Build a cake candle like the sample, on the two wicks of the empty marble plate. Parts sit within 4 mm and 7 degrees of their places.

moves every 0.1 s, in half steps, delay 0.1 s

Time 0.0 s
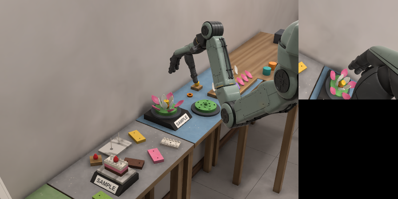C530 R534695654500600500430500571115t519487648i527625649m505626650r484626645e579700580

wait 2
Ri501500500m501500500r500488501
Ri502500500m502500500r500451492
Ri503500500m502500500r502430465
Rm502500500r503440438
Rr504472445
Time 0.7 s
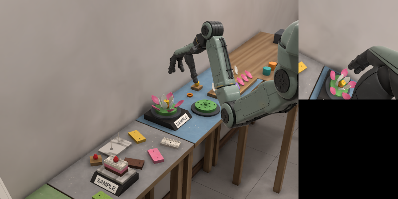C530 R534696654500600500430500571115t519487648i530625649m507626650r484563624e579700580

Rr501494469
hold
Ri500499500
R500508494t500504501i500494501m500496500
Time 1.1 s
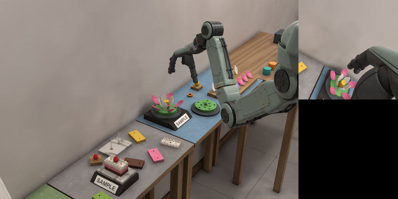C530 R534696654500600500430500571115t519487647i530625649m508626650r486548580e579700580

R498522484500498500500t500505501i500493501m500495500
R495542468501496499500i500494500m500495500
R493564452501492499500t500505500m500495500
R493582441501490499500t500503501i500501500m500499500
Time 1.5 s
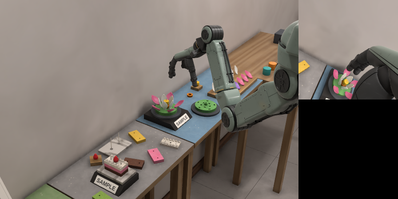C530 R533702649501600501428500570107t520492649i530617650m508621650r486548580e580706572

R492590434501488499500t500508501i500497501m500496500r500500498
R491592431501486499500t500501500i500499500m500498500r500500499
R491594431501486499500t500503500i500498500
R491596431503486497500t500507501i500496500m500496500r500501498
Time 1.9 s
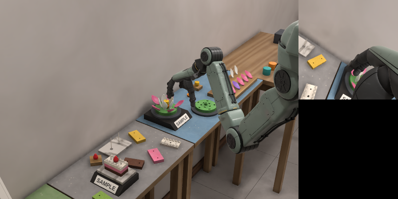C530 R532722635502600502422500563099t520497649i530615650m508617650r486548579e585719554

R493594432503486497500t500499500i501501500m500499500r500500501
R493594432501486499500t500497499
R493594432501486499500m500502500
R493592438501488499500i500501500
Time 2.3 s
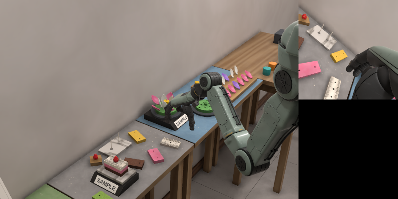C530 R530743620503600504416500554099t520497649i531616650m508616650r486548580e591727535

R493588444503490500500
R495572456501492501500
R497550475500494500500
R498528490
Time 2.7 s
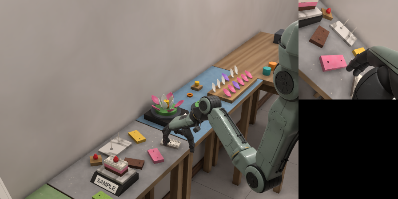C530 R529760609503600506412500548101t520496648i531616650m508617650r486548580e596729524

hold
R500500500
hold
hold
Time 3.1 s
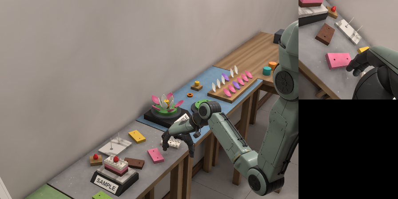C530 R529763608503600506412500547101t520496648i531616650m508617650r486548580e597729523

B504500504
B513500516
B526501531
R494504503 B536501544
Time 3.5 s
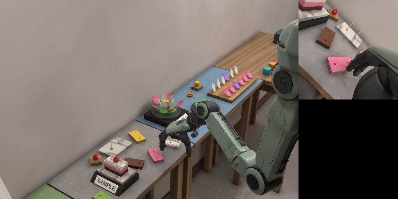C530 R520762607503600506410500543101t520496648i531616650m508617650r486548580e592729526

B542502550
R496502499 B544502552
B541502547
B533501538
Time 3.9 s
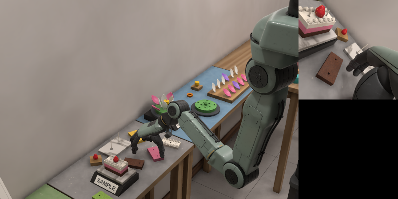C530 R490763604502600507404500529101t520496648i531616650m508617650r486548580e573729534

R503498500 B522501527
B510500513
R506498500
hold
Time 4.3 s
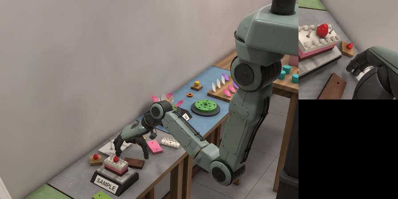C530 R480763602502600507403501524101t520496648i531616650m508617650r486548580e567729536

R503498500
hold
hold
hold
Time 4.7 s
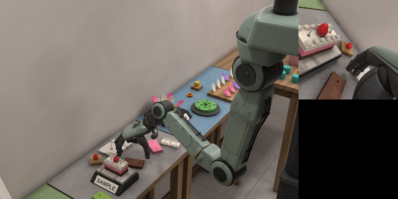C530 R481763602502600507403500524101t520496648i531616650m508617650r486548580e567729536

hold
R500506492t500502500m500499500
R501514484
R500524483t500506501i500498500m500497500r500500499
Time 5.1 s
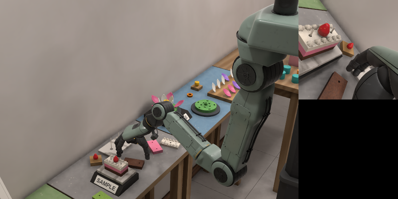C530 R481764600502600507403500524099t520497649i531616650m508616650r486548580e568730535

R500528486t500501500i500499500m500499500r500501500
R501524493t500501500i500501500r500501500
R501518499t500505500i500499500m500497500r500500499
R500510500t500499500i500498500m500499500r500499500
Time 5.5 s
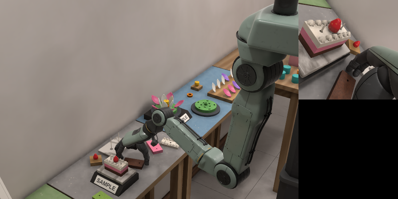C530 R481769598502600507403500524095t520500649i531616650m508614650r486549579e570730533

hold
R500500500r500500501
hold
Rt500501500m500498500
Rt500505500i500496500m500495500
Rt500508500i500492500m500491500
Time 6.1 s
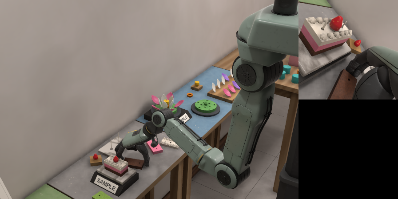C530 R481770598502600507403500524094t520499649i531613650m508613650r486548580e570730533

Rt500510500i500490500m500495500
Rt500504500i500496500m500495500
Rt500502500i500501500m500498500
Rt500509500i499497500m500495499r500500497
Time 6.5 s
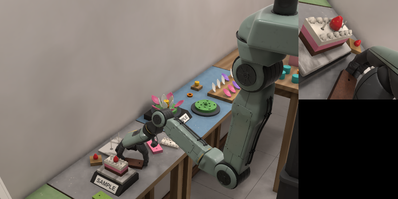C530 R481770598502600507403500524083t520504649i531607650m508607650r486548580e570730533

Rt500517500i499493500m500493499r500500496
R500498500t500519500i499492500m500491499
R499482501500496500500t501519499i500490500m500489499r500500496
R496464504500488500500
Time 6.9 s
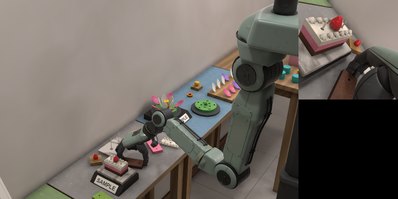C530 R481768598502600507403500523081t520506649i530606650m508606650r486549576e570730533

R488450516500472500500r500500497
R479444530500456500500r500501497
R468448542500446500500
R464456549499440499500i499491500r500501497
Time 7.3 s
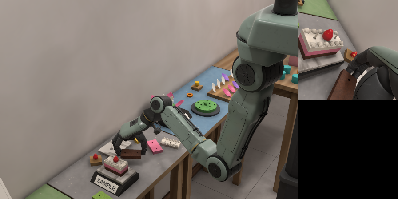C530 R476757604499600508400500493081t520506648i531606650m508606650r486549572e560727545

R464464549499440499500
R463468547499440501500r500501497
R463472547499442501500
R464474549500446500500
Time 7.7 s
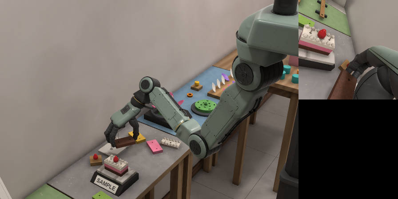C530 R468750614496600506414500449080t520506648i531606650m508606650r486550568e545716566

R466482547500454500500r500501499
R467486543500460500500
R470490537500464500500
R477502530500472500500
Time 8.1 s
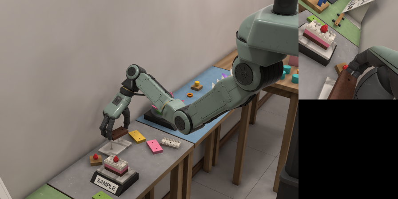C530 R461747624495600504435500424080t520506648i531606650m508606650r486551567e533701582

R483516520503482500500
R493514510503490500500
R499504501
hold
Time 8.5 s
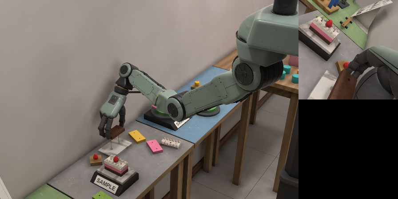C530 R458750627495600504442500418080t520506648i531606650m508606650r486551567e529695586

hold
hold
hold
R499502499500498500500
R499504499
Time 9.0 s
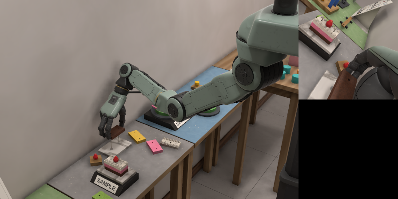C530 R458750627494600504443500418080t520506648i531606650m508606650r486551567e529695586

R500506500
R500508500
R500510500
R500510500
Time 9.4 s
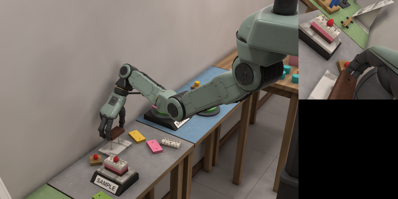C530 R458751627494600504443500418080t520506648i531606650m508606650r486551567e529695586

R500508500
R500508500
R500508500
hold
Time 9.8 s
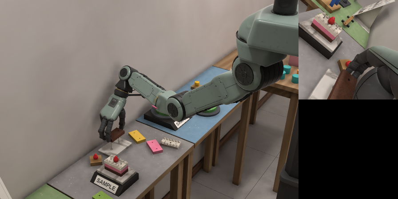C530 R458754627495600504443500418080t520506648i531606650m508606650r486551567e529695586

hold
hold
R501514499
R501530499
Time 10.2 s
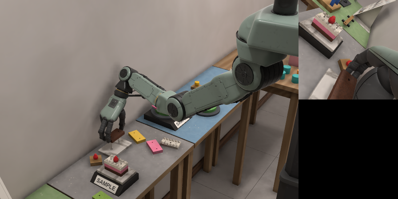C530 R458755627494600504443500418080t520506648i531606650m508606650r486551567e529695586

R500542500
R500544500
R500536500
R500522500
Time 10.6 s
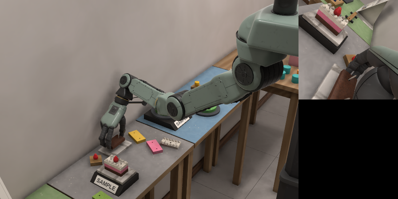C530 R458764626495600504443500418080t520506648i531606650m508606650r486551567e528694586

R500510500
hold
hold
hold
R500500500t500510500i500496500m500495500
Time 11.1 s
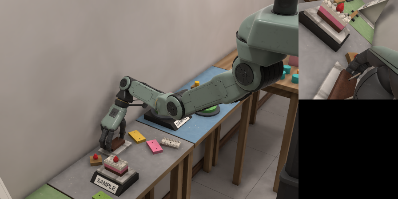C530 R458766626494600504443500418081t520506648i531606650m508606650r486551567e528694586

R500502500t501500500i500499500m500499500
Rt500499500i500501500m500501500
R500502500
R500502500t499500500i500501500m500501500
R500498500i500502500m500501500
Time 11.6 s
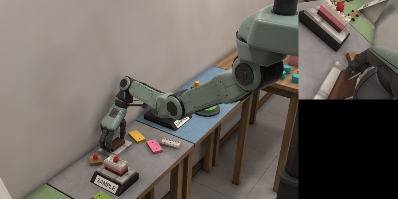C530 R458766626495600504443500418084t520504648i531607650m508607650r486551567e528694586

R500480500t500496500i500505500m500505500r500500501
R501466499500502500500t500491500i500508500m500508500r500498506
R508470489499512499500t500492500i500507500m500508500r500499506
R515482478499522499500t500496500r500499506
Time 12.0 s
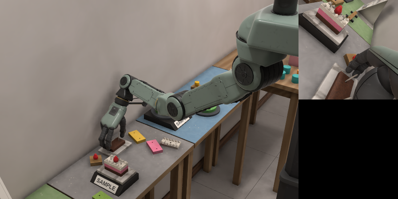C530 R458761626494600505441500419097t520497648i531614650m508614650r486550571e530697584

R518490473499528499500r500499506
R518490473500530500500r500499505
R519494468499536499500r500499504
R523496464497542500500
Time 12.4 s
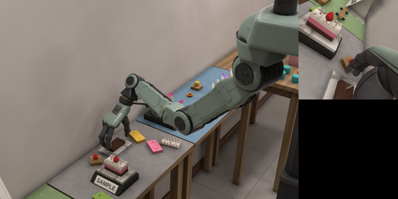C530 R462758621496600505425501434102t519495648i531616650m508617650r486549578e539710574

R526496461497548500500
R527498460499556499500
R530498460499562499500
R535498464497562500500
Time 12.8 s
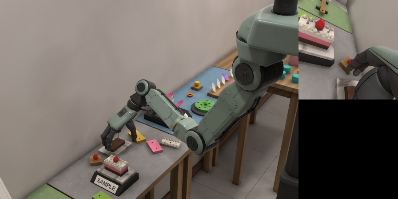C530 R468758612499600505405500468102t519495648i531616650m508617650r487549579e551722558

R538498469497562500500
R542498476497564500500
R543498484499562499500
R545498491499562499500
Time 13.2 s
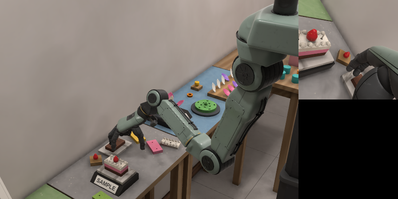C530 R477757606500600503401500516102t519495648i531616650m508617650r487549579e563728542

R547498498499562501500
R548498505499562501500
R550498509497562500500
R553500514499562499500
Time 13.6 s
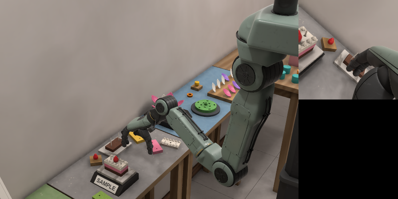C530 R488756606500600501420500560102t519495648i531616650m508617650r487549579e571730532

R554504516499562499500
R556506517500560500500
R551514516500550500500
R534524511500534500500
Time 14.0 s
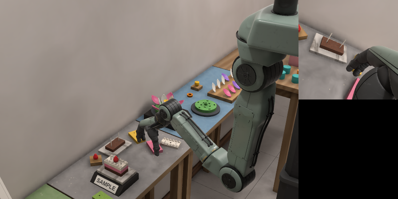C530 R501757610499600500458500591102t519495648i531616650m508617650r487549579e575730528

R516526504499518499500
R504514501
hold
R500500500501500499500
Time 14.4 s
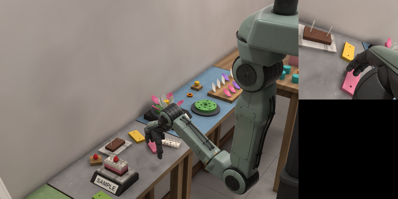C530 R503761610500600500465500594102t519495648i531616650m508617650r487549579e576730527

hold
hold
R502496518499498501500
R504490542497498506500
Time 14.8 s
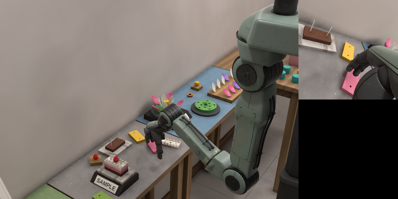C530 R503761611500600500465500594102t520495648i531616650m508617650r487549579e576730527

R509484569496498513500
R513484585495496517500
R511500566496496513500
R506518534499498507500
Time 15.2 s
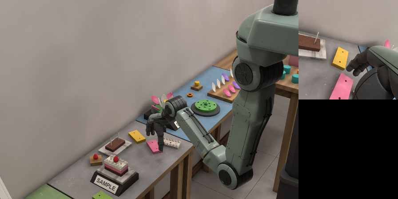C530 R505758626490599496463500593102t519495648i531616650m508617650r487549579e571730535

R502518510500500503500
hold
hold
hold
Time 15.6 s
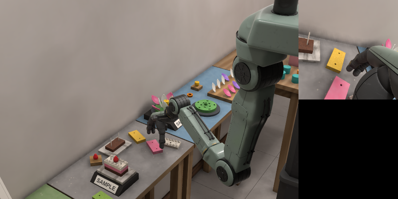C530 R505761628489599495462500593102t520495648i531616650m508617650r487549579e571730535

R500512500t500503500i500498500m500498500
R500522500t500504501i500499500m500499500
R500532500t500509501i500496500m500496500r500500499
R499536501t500501500i500499500m500499500r500500501
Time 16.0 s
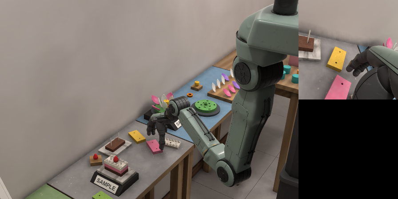C530 R505765628489599496462500593096t520500649i531614650m508615650r487549579e572730534

R500530500t500504500i500498500m500498500r500500499
R500518500t500497499i500501500r500500501
R500510500
hold
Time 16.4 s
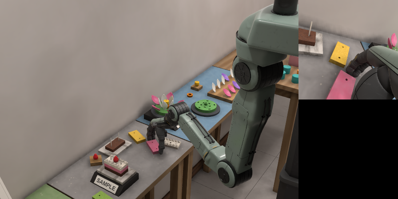C530 R505769629489599496463500593093t520501649i531613650m508613650r487549579e572730534

Rm500501500
hold
Rt500504500i500498500m500498500
Rt500507500i500495500m500494500
Rt500507500i500492500m500491500
Rt500507500i500495500m500495500
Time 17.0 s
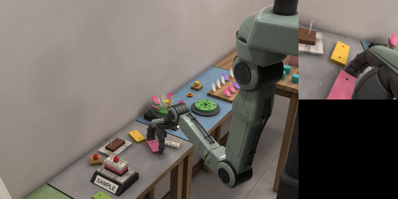C530 R505770629489599496463500593085t520505648i531609650m508609650r487549580e572730533

Rt500502500i500495500m500499500
Rt500505500i500499500m500498500
Rt500512501i500495501m500495500r500500497
Rt501519500i499492500m500491499r500500496
R500496500t501520499i499490500m500490499
R499480499500504500500t501519499r500500497
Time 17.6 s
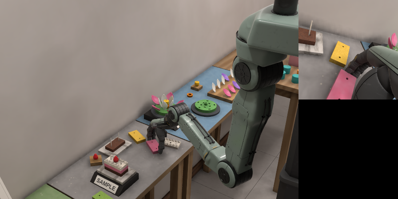C530 R505770628489599496463500593081t520507649i531607650m508608649r487549577e572730534

R490462499500512500500r500500497
R467448496500526500500r500500497
R443440496500540500500r500501497
R426444496500548500500r500501497
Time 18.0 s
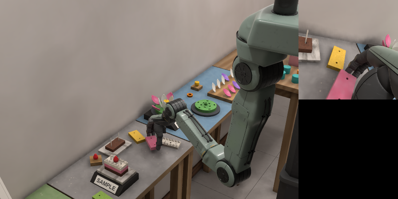C530 R500761628488599498476500597080t520507649i531607650m508607649r487549573e568729537

R419456495499554499500
R412464493499558499500r500501497
R408466492500560500500
R405470492500558500500
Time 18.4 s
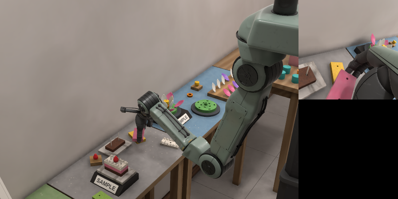C530 R482751627488599502518500598080t520507649i531607650m508607649r486550570e549724547

R405476492500554500500r500501498
R415486493500546500500
R442502494500530500500
R469514498500516500500
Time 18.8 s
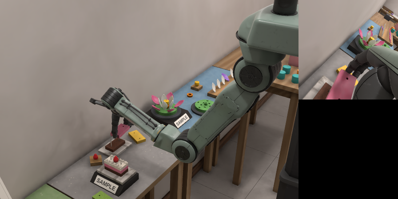C530 R463748625490599507554499584080t520507649i531607650m508607649r486551567e527713553

R489512500
hold
hold
hold
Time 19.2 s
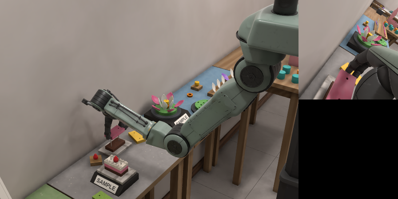C530 R461750625491599508558499582080t520507649i531607650m508607649r486551567e526712553

hold
R500500497499500501500
R498502496
R499506499
R500510500
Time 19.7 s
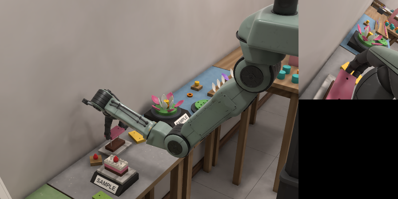C530 R460750625490599507558500582080t520507649i531607650m508607649r486551567e526712553

R500510500
R500510500
R500510500
R501510499
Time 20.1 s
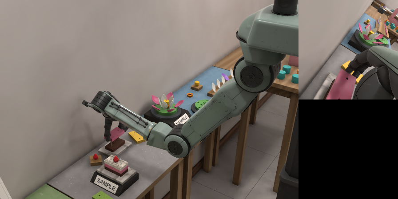C530 R460752625490599507557500582080t520507649i531607650m508607649r486551567e526712553

R501510499
R500510500
R500510500
R500510500
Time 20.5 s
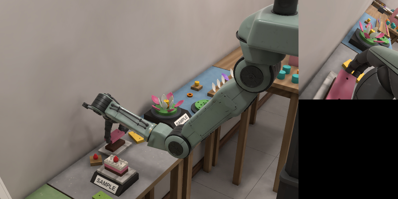C530 R460755625490599507557500582080t520507649i531607650m508607649r486551567e527713553

R500510500
R500510500
R500510500
R500510500
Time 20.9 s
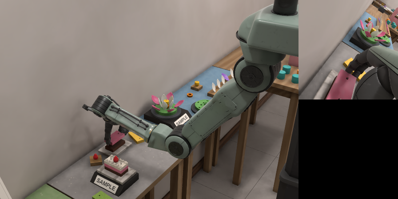C530 R460757625490599507557500582080t520507649i531607650m508607649r486551567e527713553

R500510500
R501510499
R501510499
R500510500
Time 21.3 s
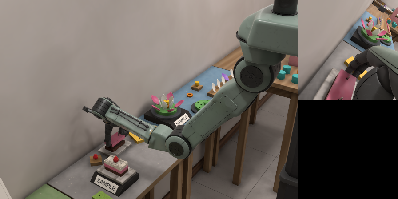C530 R460759625490599507558500582080t520507649i531607650m508607649r486551567e527713553

R500510500
R500508500
R500504500
hold
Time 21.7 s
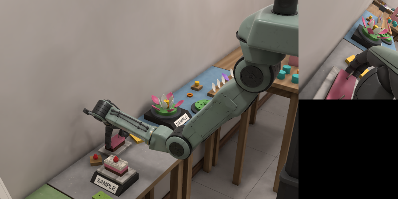C530 R460762625490599507557500582080t520507649i531607650m508607649r486551567e527713552

hold
R500500500t500512500i500494500m500493500
R500502500t500503500i500499500m500498500
Rt500499500i500501500m500501500
R500502500
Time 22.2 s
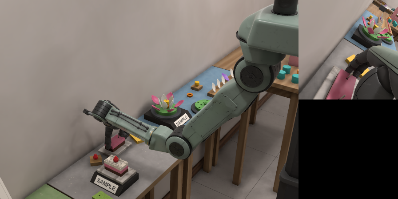C530 R460762625490599507557500582083t520506648i531608650m508608650r486551567e527713552

R500502500t500499500i500501500m500501500
R500500500i500501500m500501500
R500484500t500497500i500504500m500504500
R504468501500498500500t500491500i500507500m500507500r500498504
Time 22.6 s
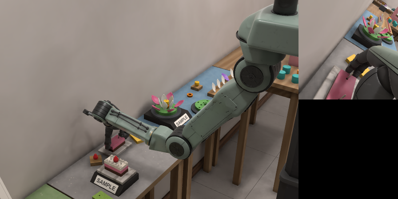C530 R460760625490599507557500582088t520504649i531611650m508611650r486551567e527713553

R527466504500482500500t500491500i500508500m500508500r500497507
R554474507499464499500i500504500m500504500r500497508
R570482511498452496500r500499507
R572490511498446496500r500500505
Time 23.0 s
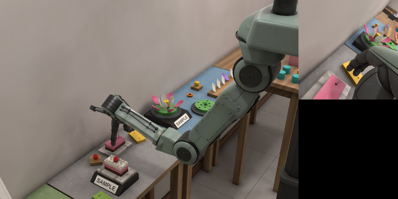C530 R470755626490599504537500593102t520495648i531617650m508617650r487548576e539720550

R571498510500442497500r500501504
R565502510500442497500
R562502510501442496500r500500501
R561500509501442496500
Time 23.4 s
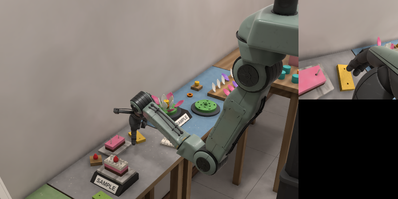C530 R485755628492600499493500600102t520495648i531617650m508617650r487549580e556726545

R560502507501442496500
R557502507501444496500
R557504510501444496500
R558504509501444496500
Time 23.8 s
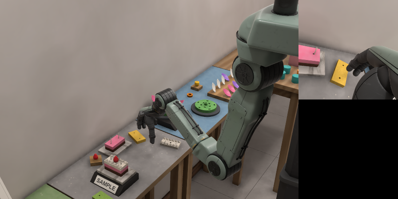C530 R498755630496600498451500587102t520495648i531617650m508617650r487548580e566728542

R560504507503446497500
R561504509503446497500
R564508509503446497500
R568512510503448497500
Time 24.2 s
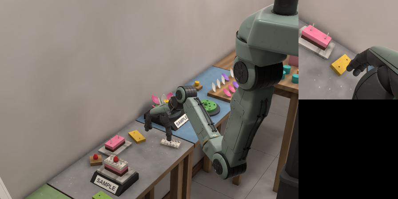C530 R513756632499600499417499556102t520495648i531617650m508617650r487548580e570728544

R561518509501458499500
R540524505500472497500
R520522502500486497500
hold
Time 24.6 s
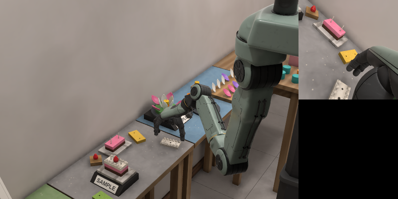C530 R521761633500600500408500540102t520495648i531617650m508617650r487548580e572728546

R500502500
hold
R500500500500500500500
R500506500t500503500i500497500m500497500
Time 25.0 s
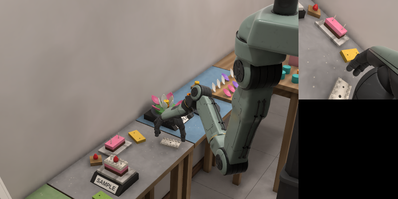C530 R521761633500600500408500540102t520495648i531617650m508617650r487548580e572728546

R500516500t500505501
R500526500t500502500i500499500m500499500
R500534500t500501500i500499500m500499500
R500534500
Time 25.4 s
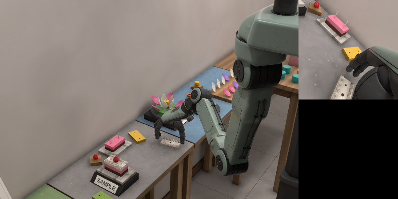C530 R521767633500600500408500540096t520499649i531614650m508614650r487548580e572728545

R500526500
R500514500
R499506499
hold
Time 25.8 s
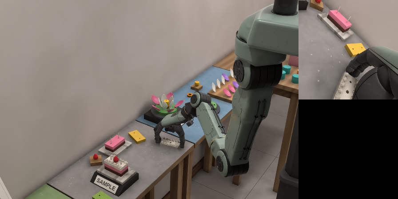C530 R521770633500600500408500540096t520499649i531613650m508614650r487548580e572728544

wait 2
Rt500503500i500497500m500496500
Rt500507500i500493500m500493500
Rt500509500i500490500m500490500
Rt500504500i500495500m500495500
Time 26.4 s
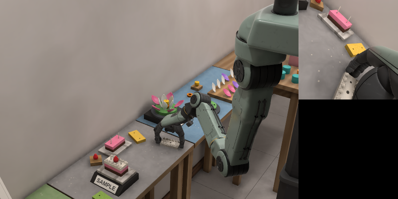C530 R521770633500600500408500540084t520504649i531607650m508607650r487548580e572729544

Rt499500500i500499500m500500501
Rt500507500i500498500m500498500r500500499
Rt500515500i500494500m500494499r500500496
Rt501520500i499491500m500491499
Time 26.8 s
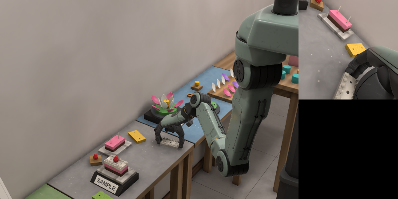C530 R521770633500600500408500540082t520505649i531606650m508607650r487548578e572729544

R500492500500498500500r500500496
R497476500500494500500t501520499i499489500m500490499r500500497
R483458498500484500500r500500497
R453446494500468500500r500501497
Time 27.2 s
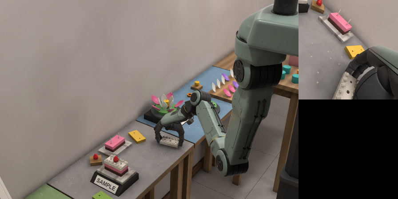C530 R519765633500600500406500534080t520506649i531606650m508606650r487548574e572728547

R429444493500454500500
R415454490500446500500r500501497
R412466491500442500500
R413474489497440500500r500501497
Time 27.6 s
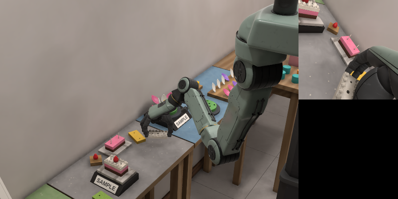C530 R502755631500600501400500496080t520506649i531606650m508606650r487550570e563723561

R416476489497440500500
R416478489499440501500
R415482490499442501500r500501499
R411482489499442501500
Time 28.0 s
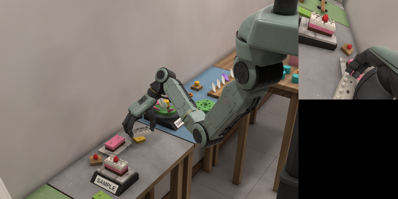C530 R483751628501600499412500452080t520506649i531606650m508606650r486551568e549713575

R413482489501446501500
R421486490501454501500
R426492490500462500500
R440500493500472500500
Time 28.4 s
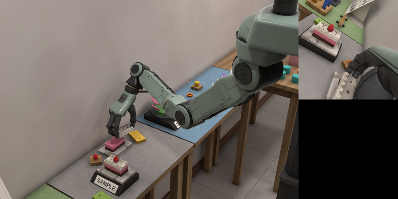C530 R465748626501600500435500424080t520506649i531606650m508606650r486551568e533698585

R460510495499482501500
R483512498500492503500
R496504499501498501500
hold
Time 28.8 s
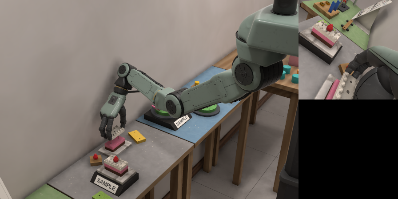C530 R460750625501600500442500418080t520506649i531606650m508606650r486551568e527693587

hold
hold
R500502500
R501504501500500503500
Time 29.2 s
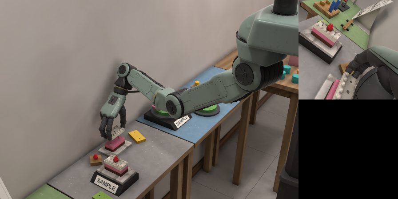C530 R460750625500600500442500418080t520506649i531606650m508606650r486551568e527693587

R501508501
R500510500
R500510500
R500510500
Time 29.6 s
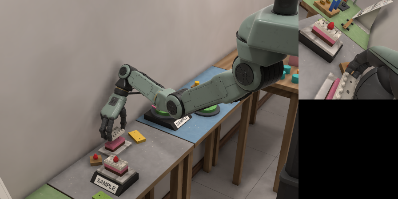C530 R460752625499600500442499418080t520506649i531606650m508606650r486551568e528693587

R500510500
R500512500
R500512500
R500510500
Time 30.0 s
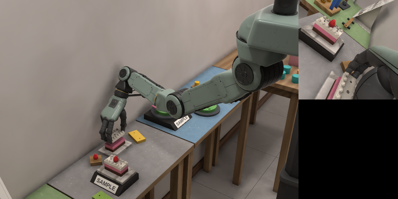C530 R460755626499600500442499418080t520506649i531606650m508606650r486551568e528693587

R500510500
R500510500
R500510500
R500510500
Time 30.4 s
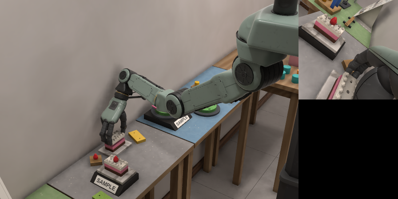C530 R460757626499600500442499418080t520506649i531606650m508606650r486551568e528693587

hold
R499502499
hold
Rt502519500
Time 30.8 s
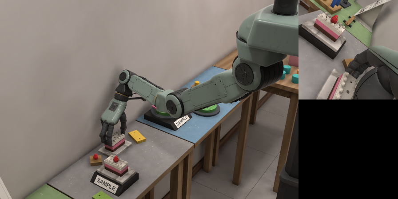C530 R460758625499600500442499418080t520506649i531606650m508606650r486551568e528693587

Rt502516500i500491500m499491499
Rt500507500i500496500m500496500
R501502501t499500500i500501500m500501500
Rt499500500
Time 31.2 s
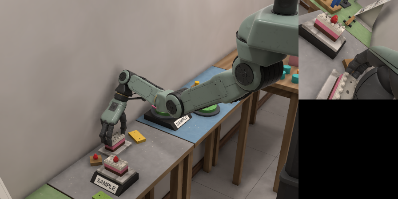C530 R460758626499600500442499418082t520505649i531606650m508607650r486551568e528693587

R500502500t499500500i500501500m500501500
R499502499t500499500i500501500m500501500
Rt500498500i500503500m500503500
R500486500t500494500i500506500m500506500r500499502
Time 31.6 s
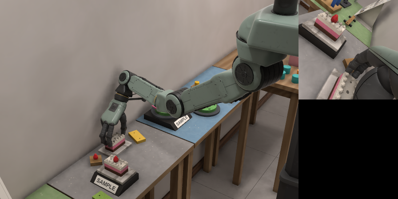C530 R460759625499600500442499418086t520503649i531608650m508609650r486551568e528693587

R500468500t500492500i500508500m500509500r500499506
R501460499m500506500r500497508
R501460499r500498508
R500472500r500499506
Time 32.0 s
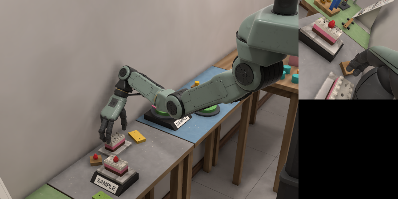C530 R460751625499600500442499418102t520495649i531616650m508616650r487548576e528694587

hold
Rr500500502
hold
R501500499500502500500t500502500i500498500m500499500
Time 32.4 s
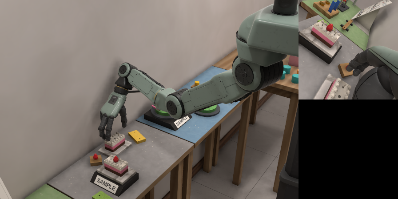C530 R460750625499600500442499418102t520495649i531616650m508616650r487548579e528693587

R498500487500508500500t500505500i500494500m500495500
R497500472500516500500t500508500i500491500m500492500
R493502458501528499500t500510500i500490500m500490500
R490502449500540500500t500511500i500490500m500489500
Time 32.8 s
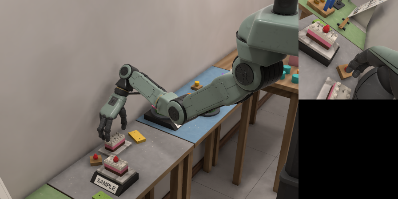C530 R459750620500600500432500426085t520503649i531607650m508609650r487548579e531701581

R485502444500548500500t500511500i500490500m500489500
R478502442500554500500t499512500i500489500m500489500
R468502447499558501500t500511500i500489500m500489500
R457502456499560501500t500510500i500489500m500489500
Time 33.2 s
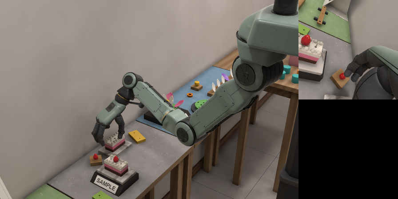C530 R454750608500600500409500459058t519517649i531594650m508595650r487548579e538714566

R447506466500558500500t500509500i500490500m500489500
R441510472500556500500t500509500i500495500m500495500
R452518481500544500500t500502500i500496500m500496500
R470528491500528500500t500503500
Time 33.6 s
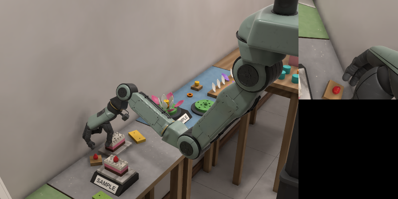C530 R443752602501600500400501498039t520527649i531585650m508585650r487548579e538717556

R487526496500514500500t500501500i500499500
R497514500t500507499i500497500m500496499r500500498
Rt500501500i500500501m500499500r500500501
Ri500501500r500500501
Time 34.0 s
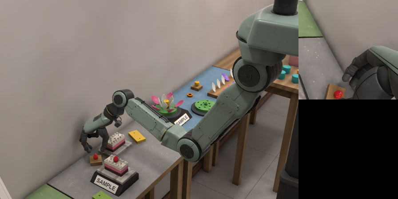C530 R441756601501600500400501505033t520530648i531583650m508582649r487548579e538718555

Ri500501500m500502501
R500506500t500503500i500496499m500497500
R499516501t500503500i500497500m500499500
R499526501t500508498i499495499m500496498r500500497
R499534501t500502500i500499500m500499500r500500499
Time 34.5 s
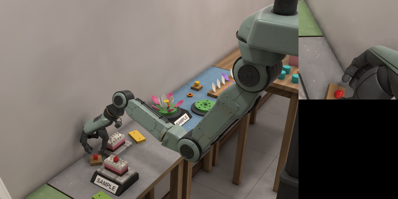C530 R441758601501600500400501504030t520532649i531580650m508581650r487548580e539718555

R499534501t500504500i500499500m500498500
R499526501t500497501i500501501m500501501r500500502
R500514500t500501500i500499500m500499500r500500501
Rt500498500i500501500m500500501
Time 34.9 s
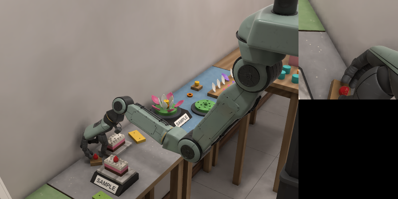C530 R441764602501600500400501504026t520534648i530580650m508580650r487548579e539718554

Ri501500500
Ri500501500
Rm500500499
Rt500503500i500497500m500495499
Rt500504500i500495500m500494499
Rm500495500
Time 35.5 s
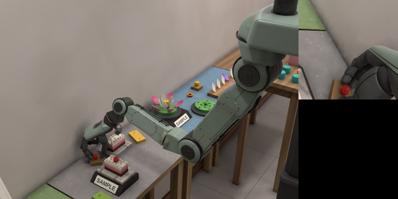C530 R441765602501600500400501504024t520534648i531578650m508577650r487548580e539719554

Rt500503500i500495500m500496500
Rt500503500i500495500m500496500
Rt500503500i500495500m500495500
Rt500504500i500495500m500495500
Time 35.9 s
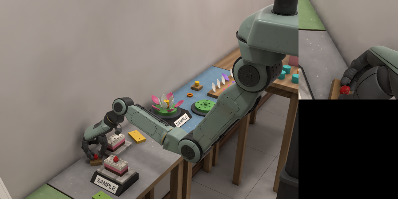C530 R441765602501600500400501504014t520538648i531572650m508571650r487548580e539719554

Rt500499500i500497500m501500500
Rt500503499i499499499m500500499
Rt500507498i499498499m500498499r500500497
Rt501509498i499497499m499497499r500500496
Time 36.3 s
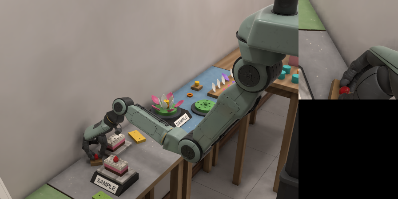C530 R441765602501600500400501504013t520538649i531570650m508570650r487548580e539719554

Rt501506498i500497499
R500494500t501506499i500496499m500496499r500500496
R500484500
R501466501500504500500t500506499i499496499r500500497
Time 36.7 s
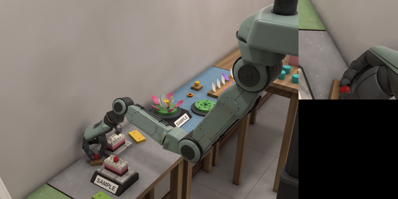C530 R441764602501600500400501504011t520540648i531570650m508569650r487548574e539718554

R503448506500512500500r500501497
R513432518500522500500
R531422540500536500500t500507498r500501497
R548428563500542500500t501509497i499495498m500496498r500501497
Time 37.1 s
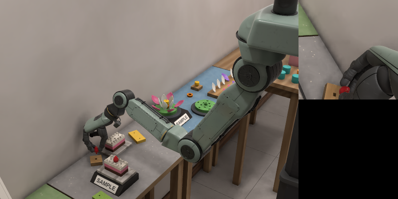C530 R443751605500600500401500517011t520540649i531570650m508569650r487549571e540718555

R561446578499538499500
R564478581499526499500r500501498
R555516572m499496498r500502499
R539542552
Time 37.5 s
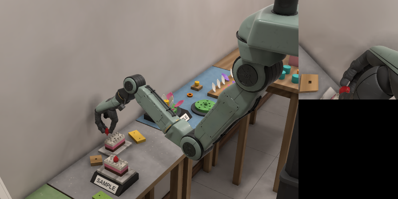C530 R456743621500600499408500540010t520540648i531570650m509569650r487551568e543718559

R519544524
R506532506
R500514500
hold
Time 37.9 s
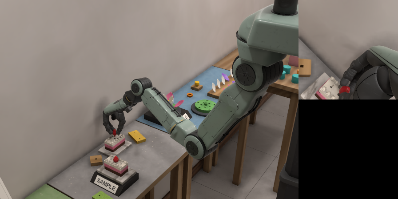C530 R459750626500600499408501540010t520540648i531570650m508569649r487552568e545719559

hold
hold
R500500500504500498500
R497500500506500497500
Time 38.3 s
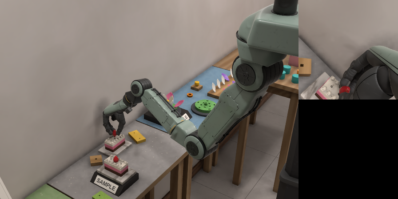C530 R459751626501600501408500540010t520540648i531570650m508569649r487552568e545719559

R497504500
R499506501
R500508500
R500506500
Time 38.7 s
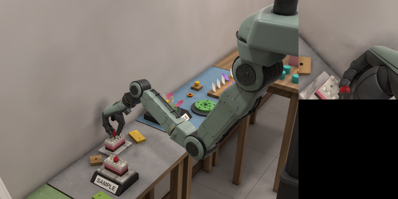C530 R459751626502600502408501540010t520540648i531570650m508569649r487552568e545719559

R501506499
R500506500
R500508500
R500506500
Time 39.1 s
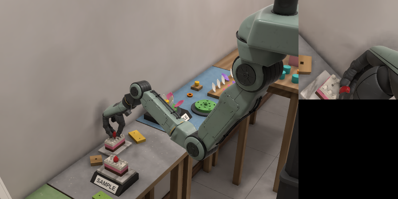C530 R459753626502600502408501540010t520540648i531570650m508569649r487552568e545719559

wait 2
R500500500
hold
Rt500507499i499496499m500497499
Rt500502500i500499500m500499500
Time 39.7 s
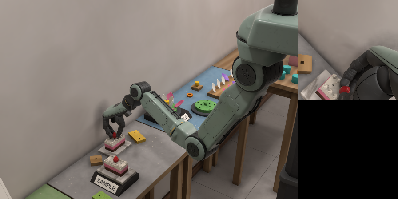C530 R459754626502600502408501540010t520540648i531570650m508569649r487552568e546720558

Rt500499500i500501500m500501500
hold
Ri500501500m500501500
Rt500499500i500501500m500501500
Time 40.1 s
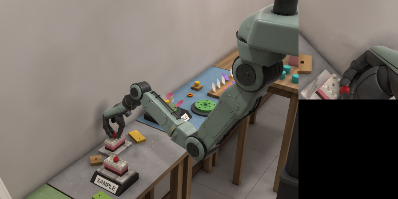C530 R459754626502600502408501540013t520538648i531571650m508570650r487552568e546720558

Rt500497500i500503500m500504500
Rt500493500i500509500m500510500r500498503
Rt500494500i500507500r500497507
Rt500497500r500497508
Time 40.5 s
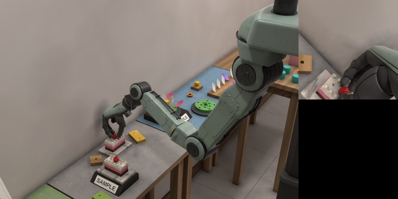C530 R459754626502600502408501540024t520534648i531577650m508577650r487551569e546720558

Rm500501500r500499507
Rr500500505
R500498500
R500484500r500500502
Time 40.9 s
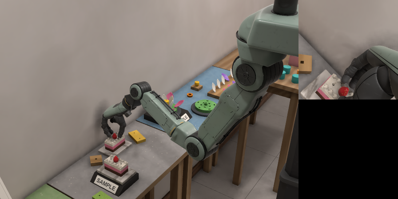C530 R459754626502600502408501540028t520532648i531579650m508580650r487549578e546720558

R501464499
R513438490
R526422478
R540420467
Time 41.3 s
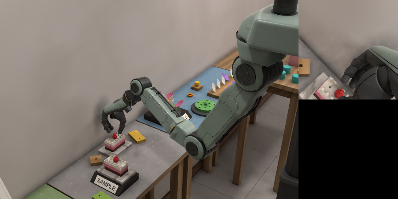C530 R461744625501600502408500540028t520532648i531580650m508579650r487549579e545719559

R547430459
R540456467
R526484478
R513498490499500499500
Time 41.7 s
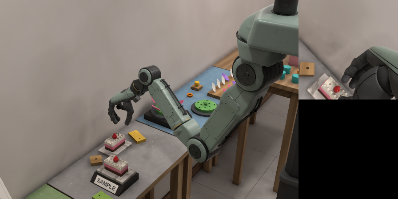C530 R470731618501600503408500540028t520532648i531580650m508579650r487549579e548721556

hold
hold
hold
R501500499
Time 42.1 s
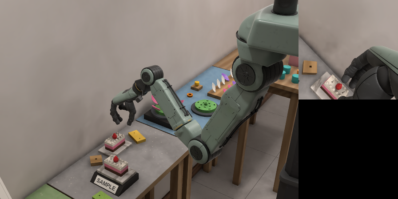C530 R471731617501600502408500540028t520532648i531580650m508579650r487549579e549721556

hold
R500500500
hold
hold
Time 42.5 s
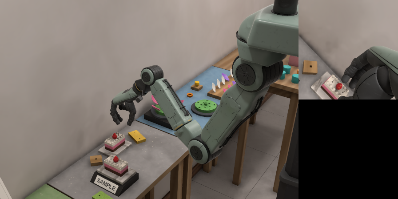C530 R471731617501600502408500540028t520532648i531580650m508579650r487549579e549721556

hold
hold
hold
hold
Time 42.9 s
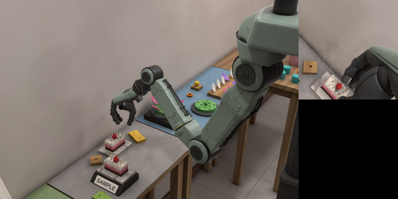C530 R471731617501600502408500540028t520532648i531580650m508579650r487549579e549721556

done
